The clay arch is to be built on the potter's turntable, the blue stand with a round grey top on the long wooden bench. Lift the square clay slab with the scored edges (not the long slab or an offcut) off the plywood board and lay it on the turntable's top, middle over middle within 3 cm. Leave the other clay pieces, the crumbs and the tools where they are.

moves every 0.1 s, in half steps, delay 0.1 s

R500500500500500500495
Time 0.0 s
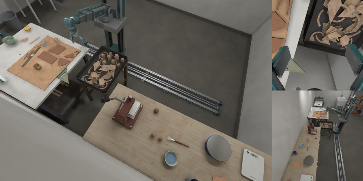C564 R368774522508599491600492495096e372727549

R485502506500494500500
R464506513501486502487
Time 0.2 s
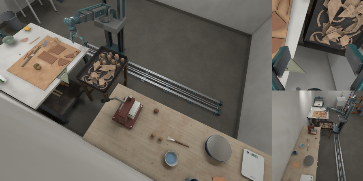C564 R367774522508599491600492496092e372727549

R434512524500476504500
R411518535500466506490
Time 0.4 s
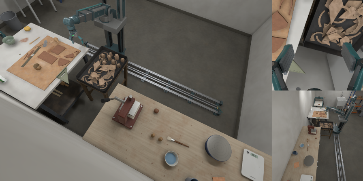C564 R363775524507599491600493501083e368727550

R394522542500458506500
R386524545500456506489
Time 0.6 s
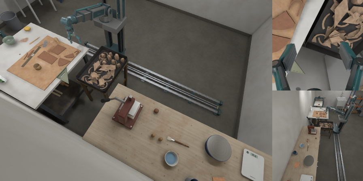C564 R355777527507599492599494512075e362729552

R382526544498454507500
R383528546499454509490
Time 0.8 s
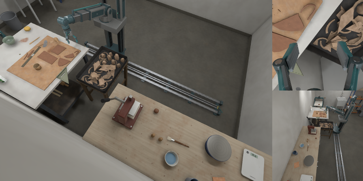C564 R345779530506600493597496525067e354730555

R385532545499454509500
R386536545501454508500
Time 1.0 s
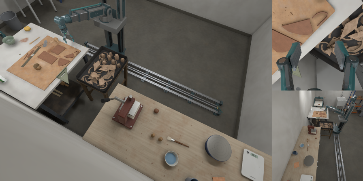C564 R336781534505600493593498537060e346732558

R386540545501454508500
R386542543501454508500
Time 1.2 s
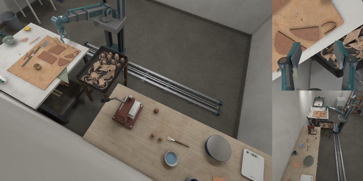C564 R326784538504600494587500549060e339735560

R389548541499454509500
R392554542499454509500
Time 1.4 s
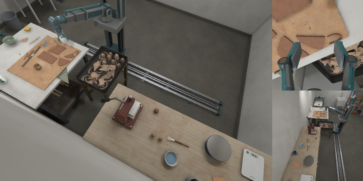C564 R317788541502600494580502560060e331738563

R398562540499454509500
R401572539501454508500
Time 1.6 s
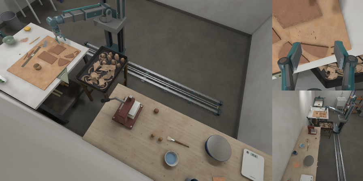C564 R309793544501600494571504570060e325742565

R412584533501454508500
R425594528501454508500
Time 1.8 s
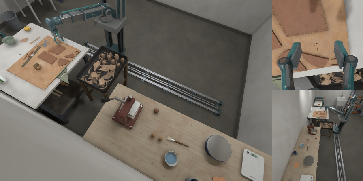C564 R301800547500600494561505579060e319747568

R444594523501458508500
R467584514500466506500
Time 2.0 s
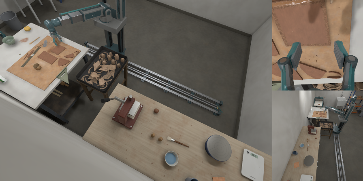C564 R295808549499600494551506586060e315754569

R482560509500478504500
R493534503499488503500
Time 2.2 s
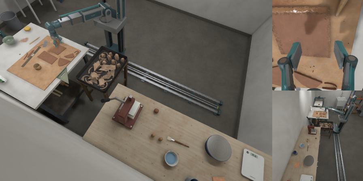C564 R294813550498600494544507590060e313759570

R498514501
hold
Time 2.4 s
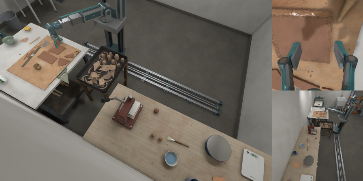C564 R293815550497600493542507591060e313761570

hold
hold
R500502500
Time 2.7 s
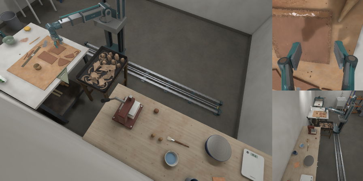C564 R293815550497600493542507591060e313761570

R500506500
R500510500
R502512499500502500500
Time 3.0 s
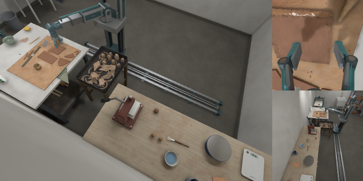C564 R293816550497600493542507591060e313761570

R502512499
R502512499500502500500
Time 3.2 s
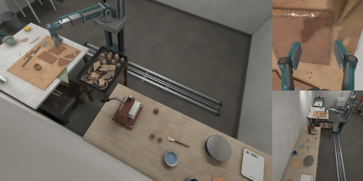C564 R293817550497600493542507590060e314762570

R500512500500502500500
R500514500
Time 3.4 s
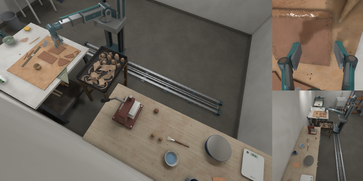C564 R294818550497600493543507590060e314763570

R500514500
R500514500
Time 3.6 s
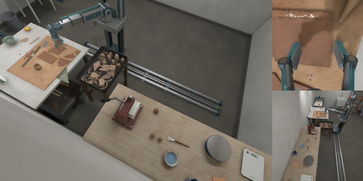C564 R293819550497600493543507590060e314764570

R500514500
R500512500
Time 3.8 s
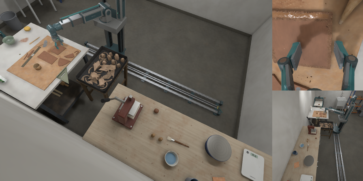C564 R293820550497600493543507590060e314765570

R500512500
R500512500
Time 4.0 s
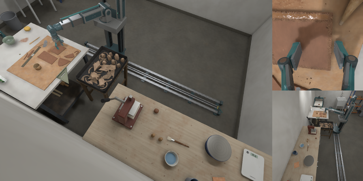C564 R293821550497600493543507590060e314766570

R500514500
R500500500
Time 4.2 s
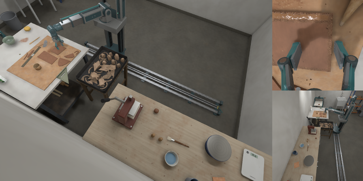C564 R294821550497600493543507590061e314766570

hold
hold
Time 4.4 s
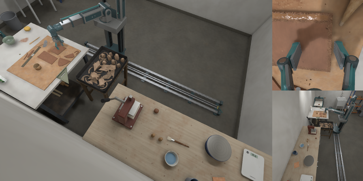C564 R293821550497600493543507590061e314766570

hold
hold
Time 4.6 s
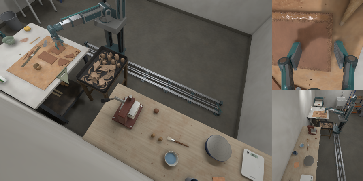C564 R293821550497600493543507590060e314766570

hold
R500502500500500500491
R499504498
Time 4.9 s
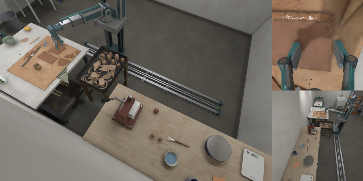C564 R294821550497600493543507590060e314766570

hold
R499506496
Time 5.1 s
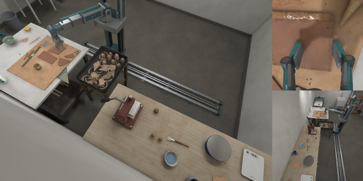C564 R293821550497600493543507590054e314766570

R499506498500500500490
R499506498500500500490
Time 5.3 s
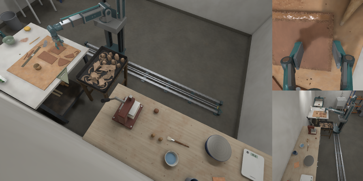C564 R293821550497600493543508590051e314766570

R499508498500500500490
R499508496500500500495
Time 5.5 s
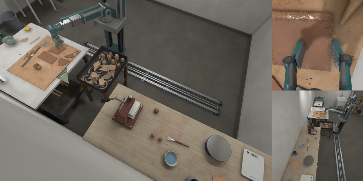C564 R294821550497600493543508590048e314766570

R499506496507500497490
R498504494518500491490
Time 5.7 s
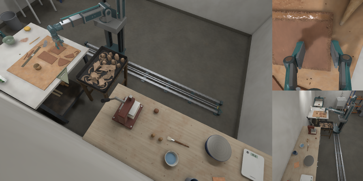C564 R293821550497600493543507590047e314766570

R498502494529500485490
R495500493536500482500
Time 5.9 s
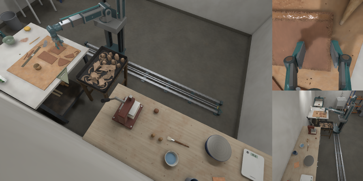C564 R293820550500600500543501590044e312765566

R495500491540500481500
R495500491540500481500
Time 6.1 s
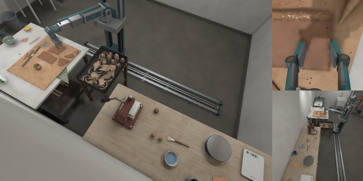C564 R293820549504599510543489590042e309765561

R497502493532500484509
R498506494522500490500
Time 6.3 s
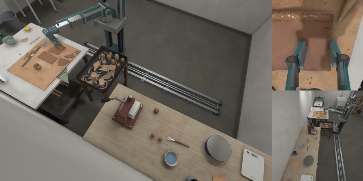C564 R293819548510597520542477588044e305765555

hold
hold
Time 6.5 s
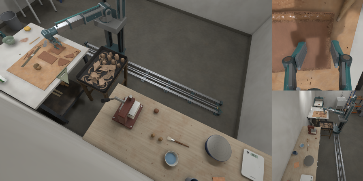C564 R293819548511597523542475587051e304766552

R501502504496500501505
R503502507484500508500
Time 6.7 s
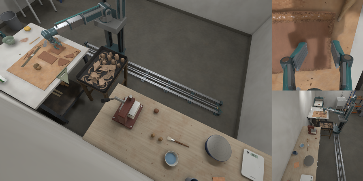C564 R293820548511597523542475587055e304766552

R504502511471500513500
R505504513464500518500
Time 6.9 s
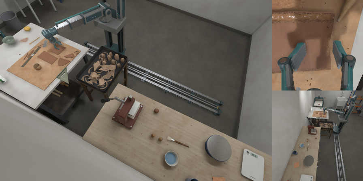C564 R293820549508598516543482589056e307765557

R504508511462500518500
R505514509462500518500
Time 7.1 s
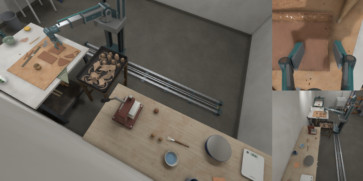C564 R293820550503600506543494590057e310765564

R502514506470500516500
hold
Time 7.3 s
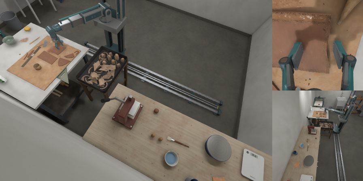C564 R294821551498600496543505590058e313766570

hold
hold
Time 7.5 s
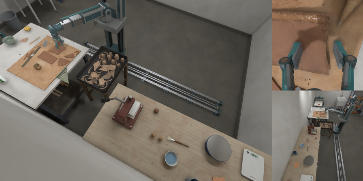C564 R294821551496600493543508590058e315766571

R499506498
hold
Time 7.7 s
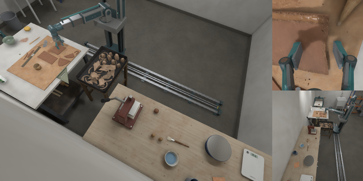C564 R294821551496600493543508590058e315766572

R499506498498500501471
hold
hold
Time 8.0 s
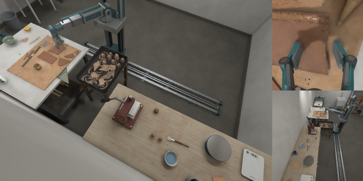C564 R294821551496600493543508590056e315766572

hold
hold
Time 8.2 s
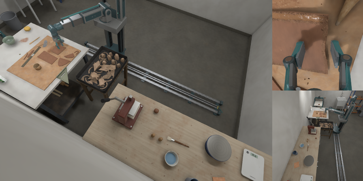C564 R294821551496600492543509590038e315766572

hold
R500510500502500499490
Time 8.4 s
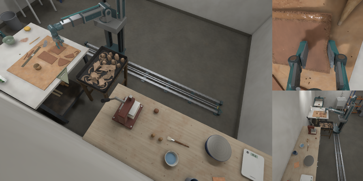C564 R294821551495599491543510590035e315766572

R501508502496500501490
R501506504491500503490
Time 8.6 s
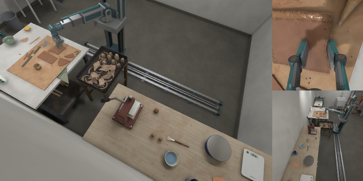C564 R294821551495599491543510590035e315766573

R502506506484500508500
R501506504480500510490
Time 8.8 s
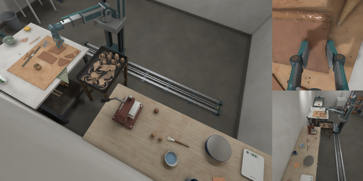C564 R294820551494599488543514589029e317766575

R501506504476500511490
R501504502474500512490
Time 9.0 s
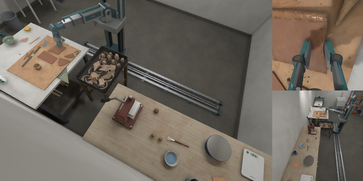C564 R295820552491598482542520588021e319766579

R499504498480500510490
R499504496489500506492
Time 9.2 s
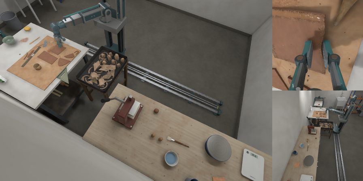C564 R295820553488596475541528587016e321767583

R497504497496502501493
R497504499498502501493
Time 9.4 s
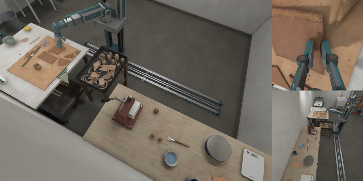C564 R295820552487595472541531586013e322767584

R497504499500500500494
R499504498500500500494
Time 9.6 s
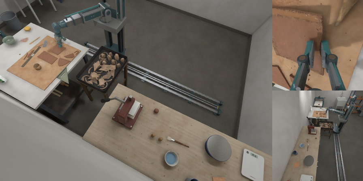C564 R295820552486595472541532585012e322767584

hold
hold
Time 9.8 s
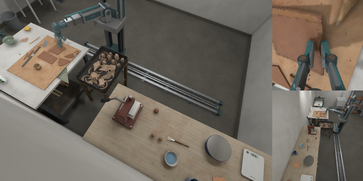C564 R295820552486595471541532586012e322767584

hold
hold
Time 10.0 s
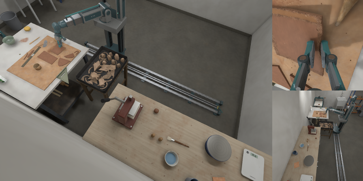C564 R295820552486595471541532585011e322767584

hold
R498498501489500506500
R499490503476500511500
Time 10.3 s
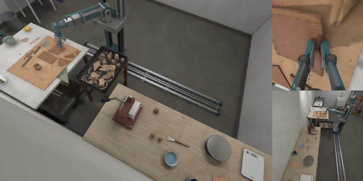C564 R295820552486595471541532585011e322768585

R501478502464500518500
R500466500458500520500
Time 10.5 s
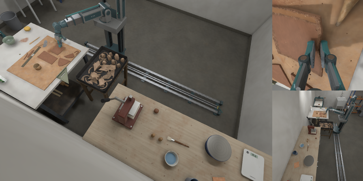C564 R295819552483592464539540583008e325768590

R499450496456500521500
R495438491458502520500
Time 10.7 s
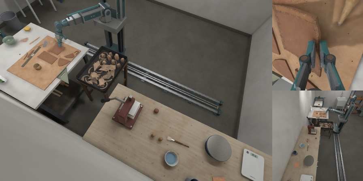C564 R295816552478586453537552577007e328769595

R490424485460502519500
R487412477464500518500
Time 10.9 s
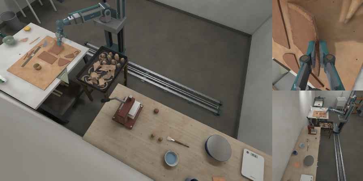C564 R294811552473578444534562571006e330767599

R484400470470500516490
R485392465475500514500
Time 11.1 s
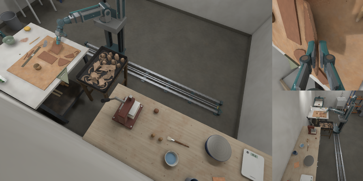C564 R293804550470571437531570564006e331764600

R489382466482500509500
R499374468
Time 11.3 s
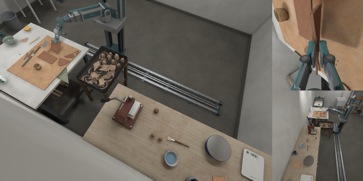C564 R292795547467566432529575559006e330759600

R514370469
R530372467496500501500
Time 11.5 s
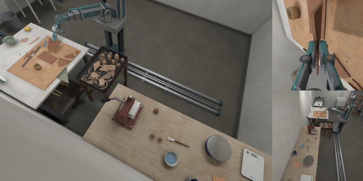C564 R292785544467564431528577557005e331751598

R547382461496500501500
R564392453
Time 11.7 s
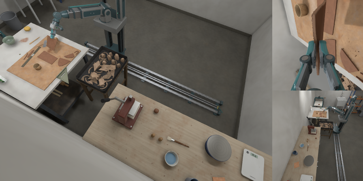C564 R294774541466563430528577557005e333743595

R580406447496500501500
R592418442496500501500
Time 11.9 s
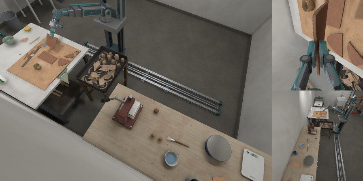C564 R302764536466563430527578556005e338736592

R602432441
R607444439496500501500
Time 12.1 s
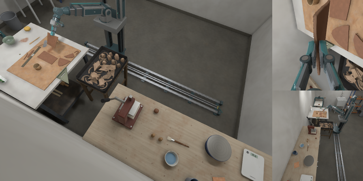C564 R307759533466562430527578556005e345732588

R614456438
R614466440496498501500
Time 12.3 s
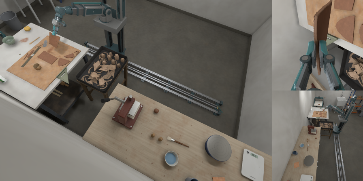C564 R316755528465562429527579555005e353729585

R600476448
R581484459
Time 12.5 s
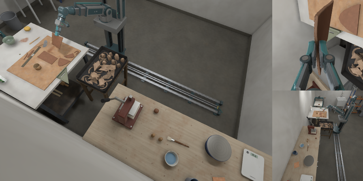C564 R326752523465561429526579555005e360727581

R550490475
R526494488498500501500
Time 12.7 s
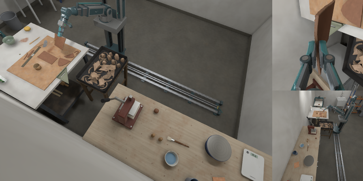C564 R332751520465561428526580555005e365727579

hold
hold
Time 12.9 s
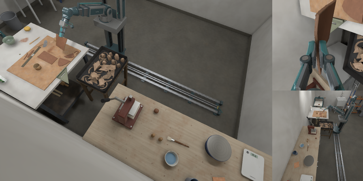C564 R334750519465560428526580554005e366727579

hold
hold
B500502500
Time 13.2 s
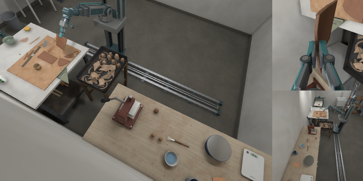C564 R334750519465560428526580554005e366727579

B500505500
B500509500
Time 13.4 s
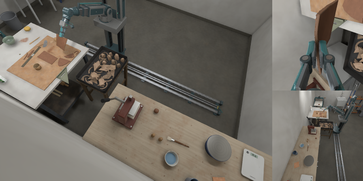C564 R334750519465560428526580554005e366727579

B500514500
B500518500
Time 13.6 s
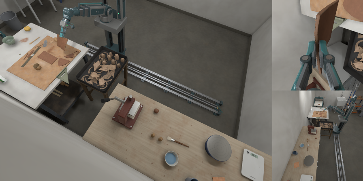C564 R336750518465560428526580554005e369727577

B500521500
B500524500
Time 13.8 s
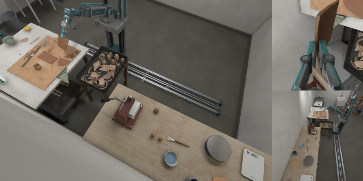C564 R341750515465560428526580554005e373727575

B500528500
B500532500
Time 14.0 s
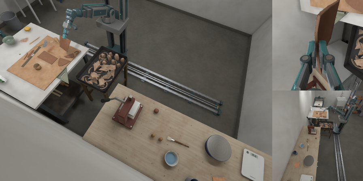C564 R345750513465560428526580554005e378727573

B500535500
B500538500
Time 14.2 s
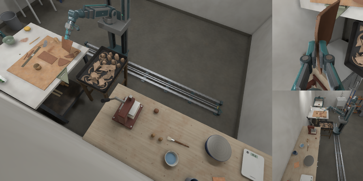C564 R352750510465560428526580554005e385727569

B500542500
B500545501
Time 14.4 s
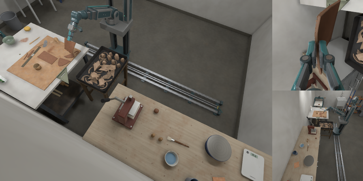C564 R359750506465560428526580554005e393727565

B500548501
B500551500
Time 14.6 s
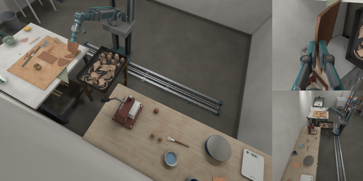C564 R369750501465560428526580554005e403727560

B500553500
B500556500
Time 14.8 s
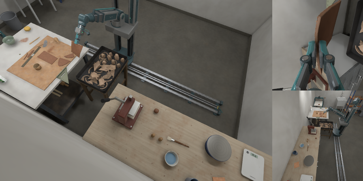C564 R379750496465560428526580554005e413727555

R500500500 B500559500
B500561500
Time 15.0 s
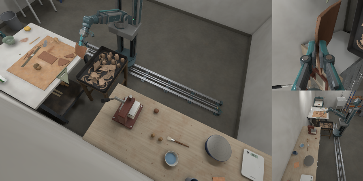C564 R390750491465560428526580554005e425727549

B500563500
B500565500
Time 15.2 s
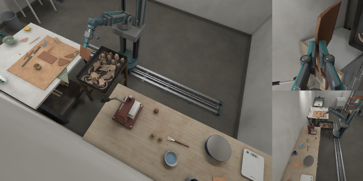C564 R403750484465560428526580554005e437727543

B500567500
B500569501
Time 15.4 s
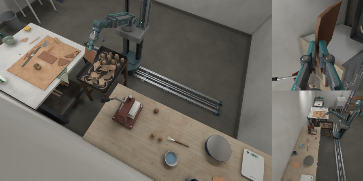C564 R416750478465560428526580554005e451727536

B500570501
B501572500
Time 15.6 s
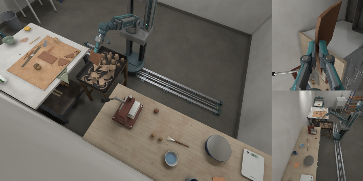C564 R430750471465560428526580554005e465727529

B501573500
B500573500
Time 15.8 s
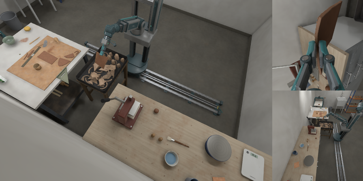C564 R444750463465560428526580554005e479727522

B500574500
B500575500
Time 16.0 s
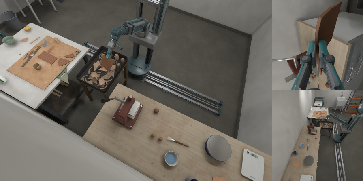C564 R458750456465560428526580554004e494727515

B500575501
B500575501
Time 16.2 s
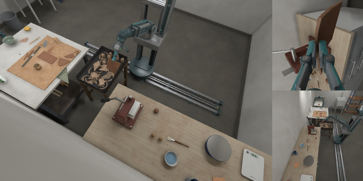C564 R473751449465560428526580554004e509727507

B500575500
B501575500
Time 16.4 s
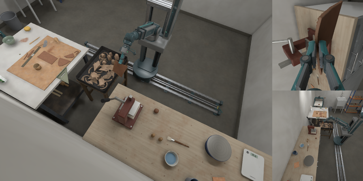C564 R488750441466560428526580554004e524727500

B501574500
B500573500
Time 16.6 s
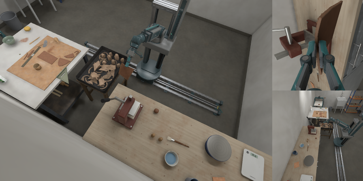C564 R507751432466560428526580554004e538727492

B500572500
B500572500
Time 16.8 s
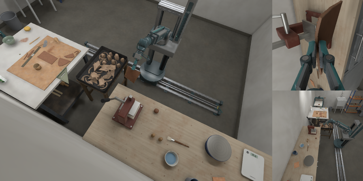C564 R518750427465560428526580554004e553727485

B500571501
B501569501
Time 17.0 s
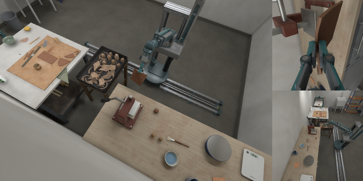C564 R532751419466560428526580554004e567727478

B501567500
B500565500
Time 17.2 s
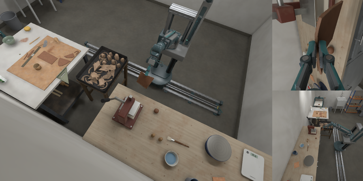C564 R546750412466560428526580554004e580727471

B500563500
B500561500
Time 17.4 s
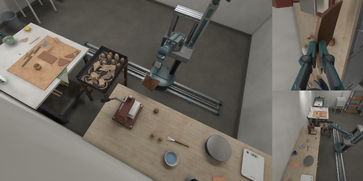C564 R558750406466560428526580554004e593727465

B501559500
B501557500
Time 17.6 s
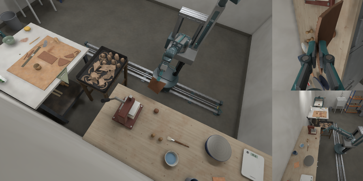C564 R570750400466560428526580554004e604727459

B500554500
B500551500
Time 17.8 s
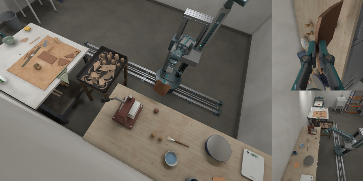C564 R581751394466560428526580554004e615727453

B500548501
B500545501
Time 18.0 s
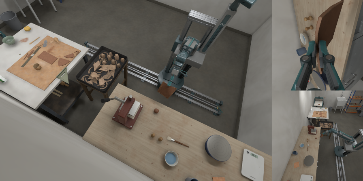C564 R591750389466560428526580554004e625727449

B501542500
B501539500
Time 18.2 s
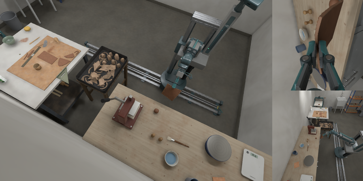C564 R600750385466560428526580554004e633727444

B500535500
B500531500
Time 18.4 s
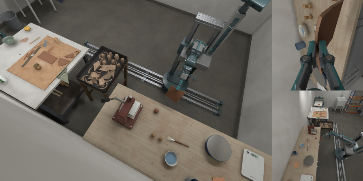C564 R608751381466560428526580554004e641727441

B500528500
B500525500
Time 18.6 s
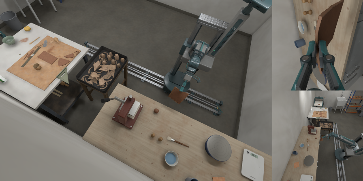C564 R614750378466560428526580554004e646727438

B500521500
B500517500
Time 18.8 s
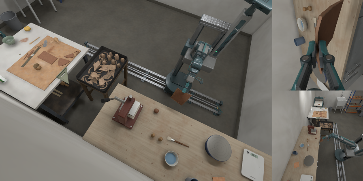C564 R619750376466560428526580554004e651727436

B500514500
B500510500
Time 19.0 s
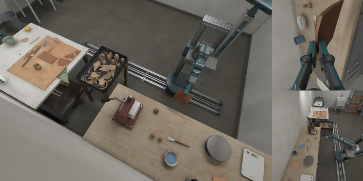C564 R621750374466560428526580554004e653727434

B500506500
hold
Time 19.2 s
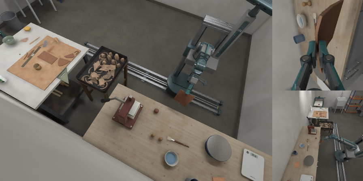C564 R623750373466560428526580554004e655727434

hold
R503500497
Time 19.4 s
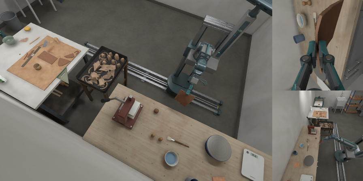C564 R623750373466560428526580554004e655727434

R516500481500498500500
R533500458500496500500
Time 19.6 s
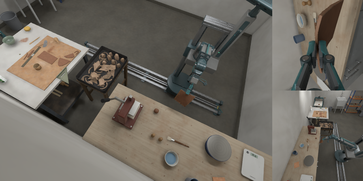C564 R624751373466560428526580554004e655727433

R553500431500492500500
R570500412498490501500
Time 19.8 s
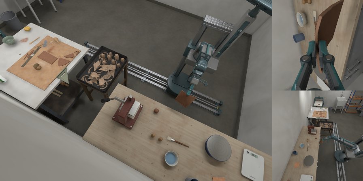C564 R627751370467560428525580555004e657727429

R578502400498488501500
R585502396498488501500
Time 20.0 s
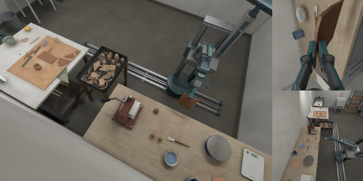C564 R632751362469560426523580555004e661727423

R584502394498488501500
R584502394497488499500
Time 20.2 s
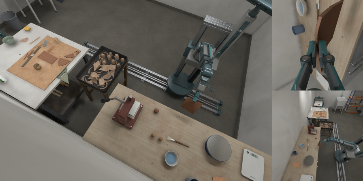C564 R639751353471560425521580556004e666727415

R585502396500488500500
R585502396500486500500
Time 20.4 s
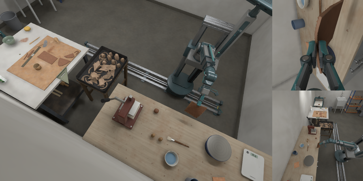C564 R646751345473560424520580556004e670726408

R587502395500486500500
R584502394497488499500
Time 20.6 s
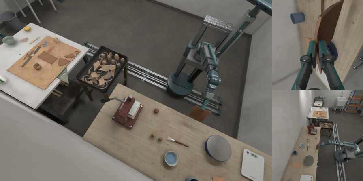C564 R653752336476560424517580557004e674726400

R584502394497488499500
R584502394498488501500
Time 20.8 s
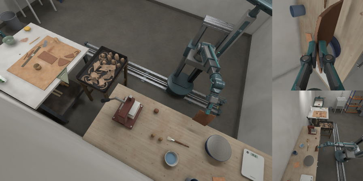C564 R660752328479560423516580558004e678726392

R584502394498488501500
R585502396498488501500
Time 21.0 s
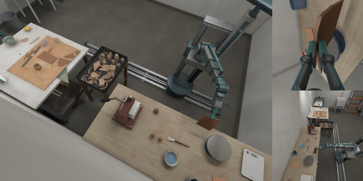C564 R667752319481559422514580558004e683726384

R585502396500488500500
R585502396500486500500
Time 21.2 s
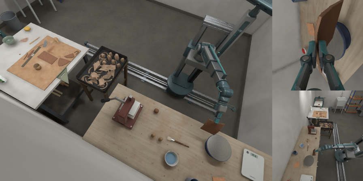C564 R674752310483559421512581558004e688726377

R586502393499486498500
R584500394497488499500
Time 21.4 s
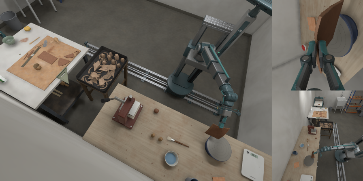C564 R681752302486559421510580559004e692726368

R585500396497488499500
R582502399498488501500
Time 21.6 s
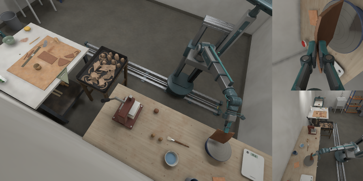C564 R687753293489559420508581559004e696726360

R572502411498490501500
R557502430498492501500
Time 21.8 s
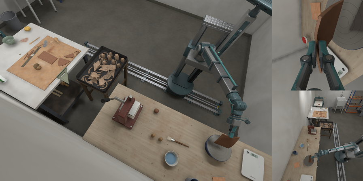C564 R694753285492559420506581559004e701726353

R535500457
hold
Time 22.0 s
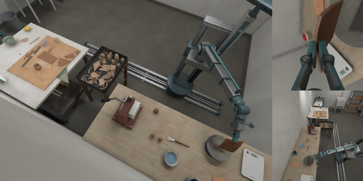C564 R699753279493559419505581559004e703726348

R506498493500498500500
hold
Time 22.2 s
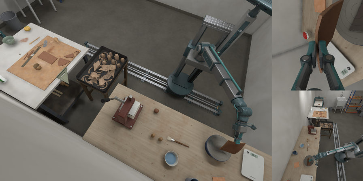C564 R700753277494559419504581558004e704726347

hold
hold
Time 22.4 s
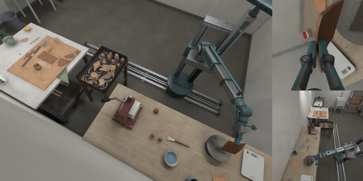C564 R700753277494559419504581559004e704726347

R489510498497500499500
R478524493494500500500
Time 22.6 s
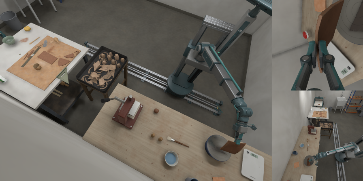C564 R699754277494558419504581558004e703726347

R464542490489500500500
R459558488487500500500
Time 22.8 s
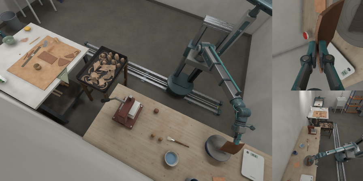C564 R697756276494557418504582557004e701730347

R462568489485500501500
R468574495485500501500
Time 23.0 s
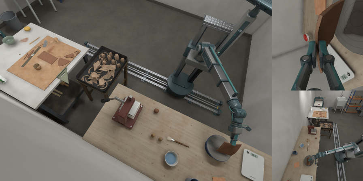C564 R694762275494554416504584554004e698736347

R481578513482500503500
R492578535479500501500
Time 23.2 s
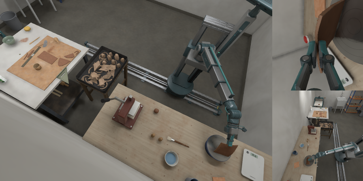C564 R692768275494550413503587550004e697744349

R499576548481500501500
R502574546485500501500
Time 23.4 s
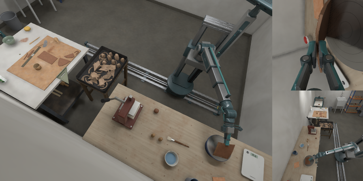C564 R692774279494544411503590544004e697752355

R503568537
R502560527500500500500
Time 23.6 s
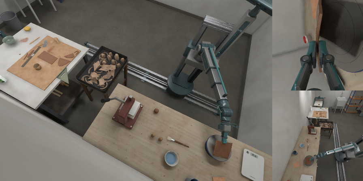C564 R692780282494541409503591541004e697759359

R501550519508500499500
R500538513513500500500
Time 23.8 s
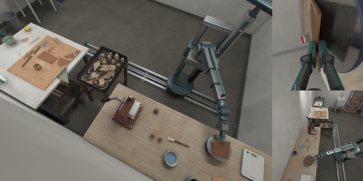C564 R692784284494542410503591542004e697762360

R501526508513500500500
hold
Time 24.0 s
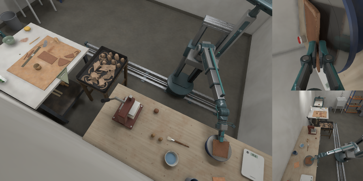C564 R692787285494545411503589545004e697763360

hold
hold
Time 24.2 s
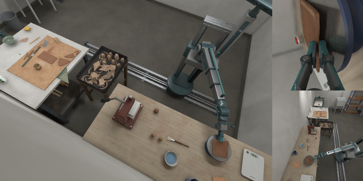C564 R692788285494547412503588547004e697763360

R500500500
hold
R500500500504500499520
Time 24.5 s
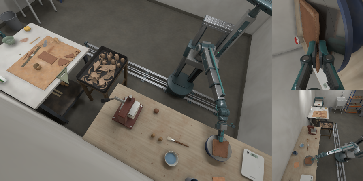C564 R692788285494547412503588547004e697763360

R499498498512500498500
R499496496521500499530
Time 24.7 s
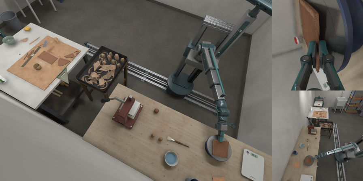C564 R692788285494549413503587549006e697762359

R500492494532500499500
R500490494540500498526
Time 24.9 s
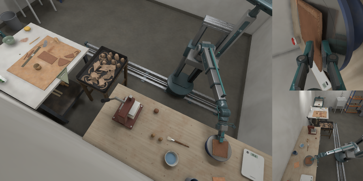C564 R692787285494555417504584555025e697758357

R499492492545500496500
R499494492547500495500
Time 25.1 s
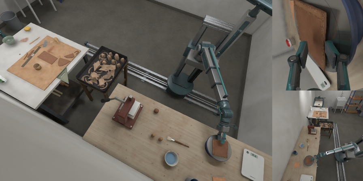C564 R692786284495565424504576565039e696753352

R500494489550500496500
R500496489550500496500
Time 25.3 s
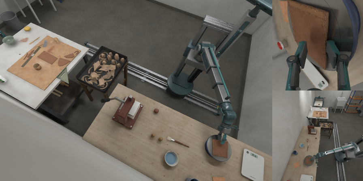C564 R692786283496575433505567574040e696747346

R499498492550500496500
R500500494550500496500
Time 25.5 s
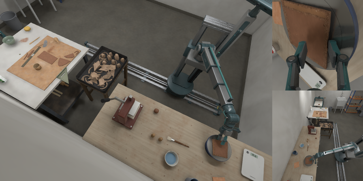C564 R692786282497585448506553585040e696743338

R499502496550500496500
R500504496550500496500
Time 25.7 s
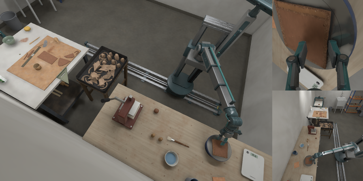C564 R692786282497590457506543590040e695739331

R500506496550500496500
R500508496550500496500
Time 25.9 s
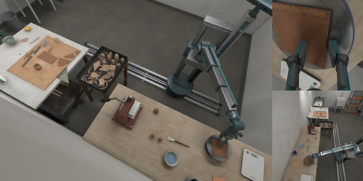C564 R692786282498595470506530595040e694737323

R500510496550500496500
R499510496548500497504
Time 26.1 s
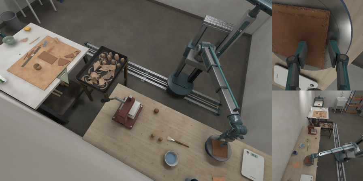C564 R692787281499599483507517598040e694736315

R499510496546500498500
R499508498537500497512
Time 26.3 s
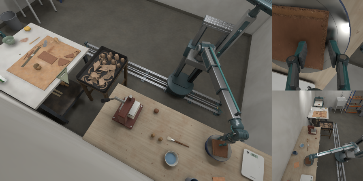C564 R692788281500600496507504600041e693736308

R501506502525500497500
R500506506512500498509
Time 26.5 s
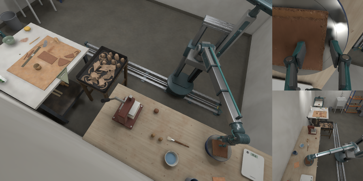C564 R692788281500600505507495600052e693736303

R502506510
R500500511496500501500
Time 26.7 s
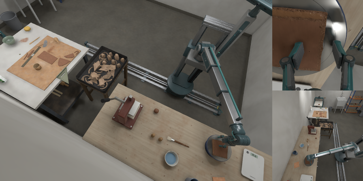C564 R692788282501600507507493600056e693736302

R500488513488500502500
R501470515479500501500
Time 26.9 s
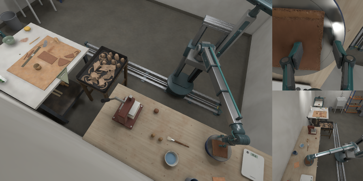C564 R692788283500600503507497600055e693735305

R503446518469500503500
R503430525463500503500
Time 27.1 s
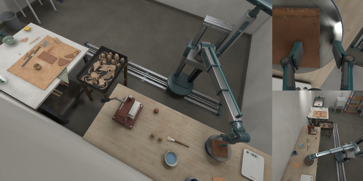C564 R692784284500600497507503600055e694732310

R503422531456500503500
R502418540452500503500
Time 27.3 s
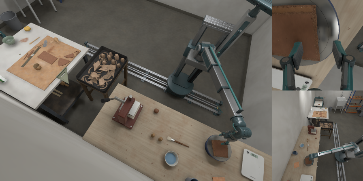C564 R692778286499599486507514599055e694727319

R504418550450500504500
R504422556450500504500
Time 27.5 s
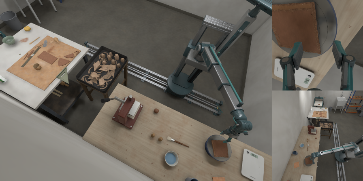C564 R693771290498596472507528596055e695723330

R505428564450500504500
R504434569450500504500
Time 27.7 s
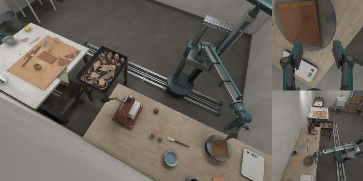C564 R693765295497591459506541591055e696720342

R506442574450500504500
R505448577450500504500
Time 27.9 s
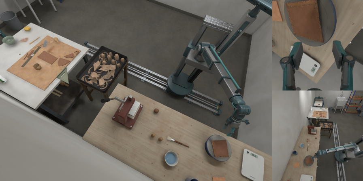C564 R693760301496584447506554584055e697720355

R506456579450500504500
R506466573454500502500
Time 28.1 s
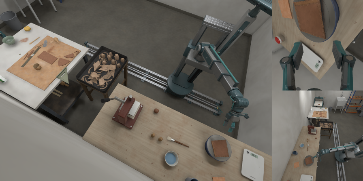C564 R694756307496576435505565576055e698721367

R504474563460500502500
R504482545469500503500
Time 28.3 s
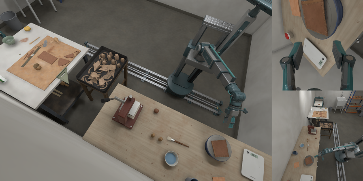C564 R694754313495568426505574567055e698724378

hold
hold
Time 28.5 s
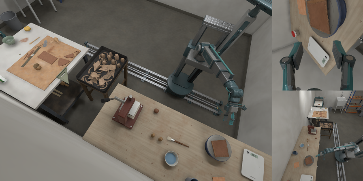C564 R694753316495562422504578562055e699725383

hold
hold
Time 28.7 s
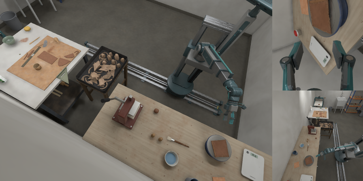C564 R694753316494562421504579561055e699726384

hold
hold
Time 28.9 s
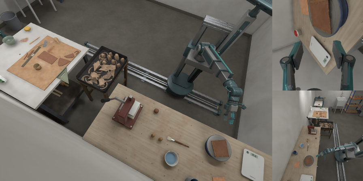C564 R694753316494561421504579561055e699726384

hold
hold
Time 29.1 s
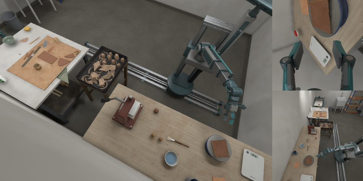C564 R694753316494562421504579561055e699726384

hold
hold
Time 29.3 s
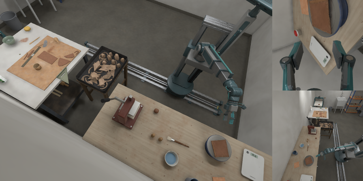C564 R694753316494562421504579561055e699726384

hold
hold
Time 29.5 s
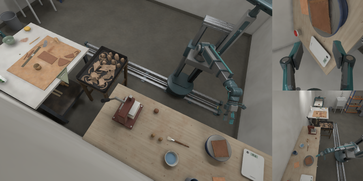C564 R694753316494562421504579561055e699726384

done
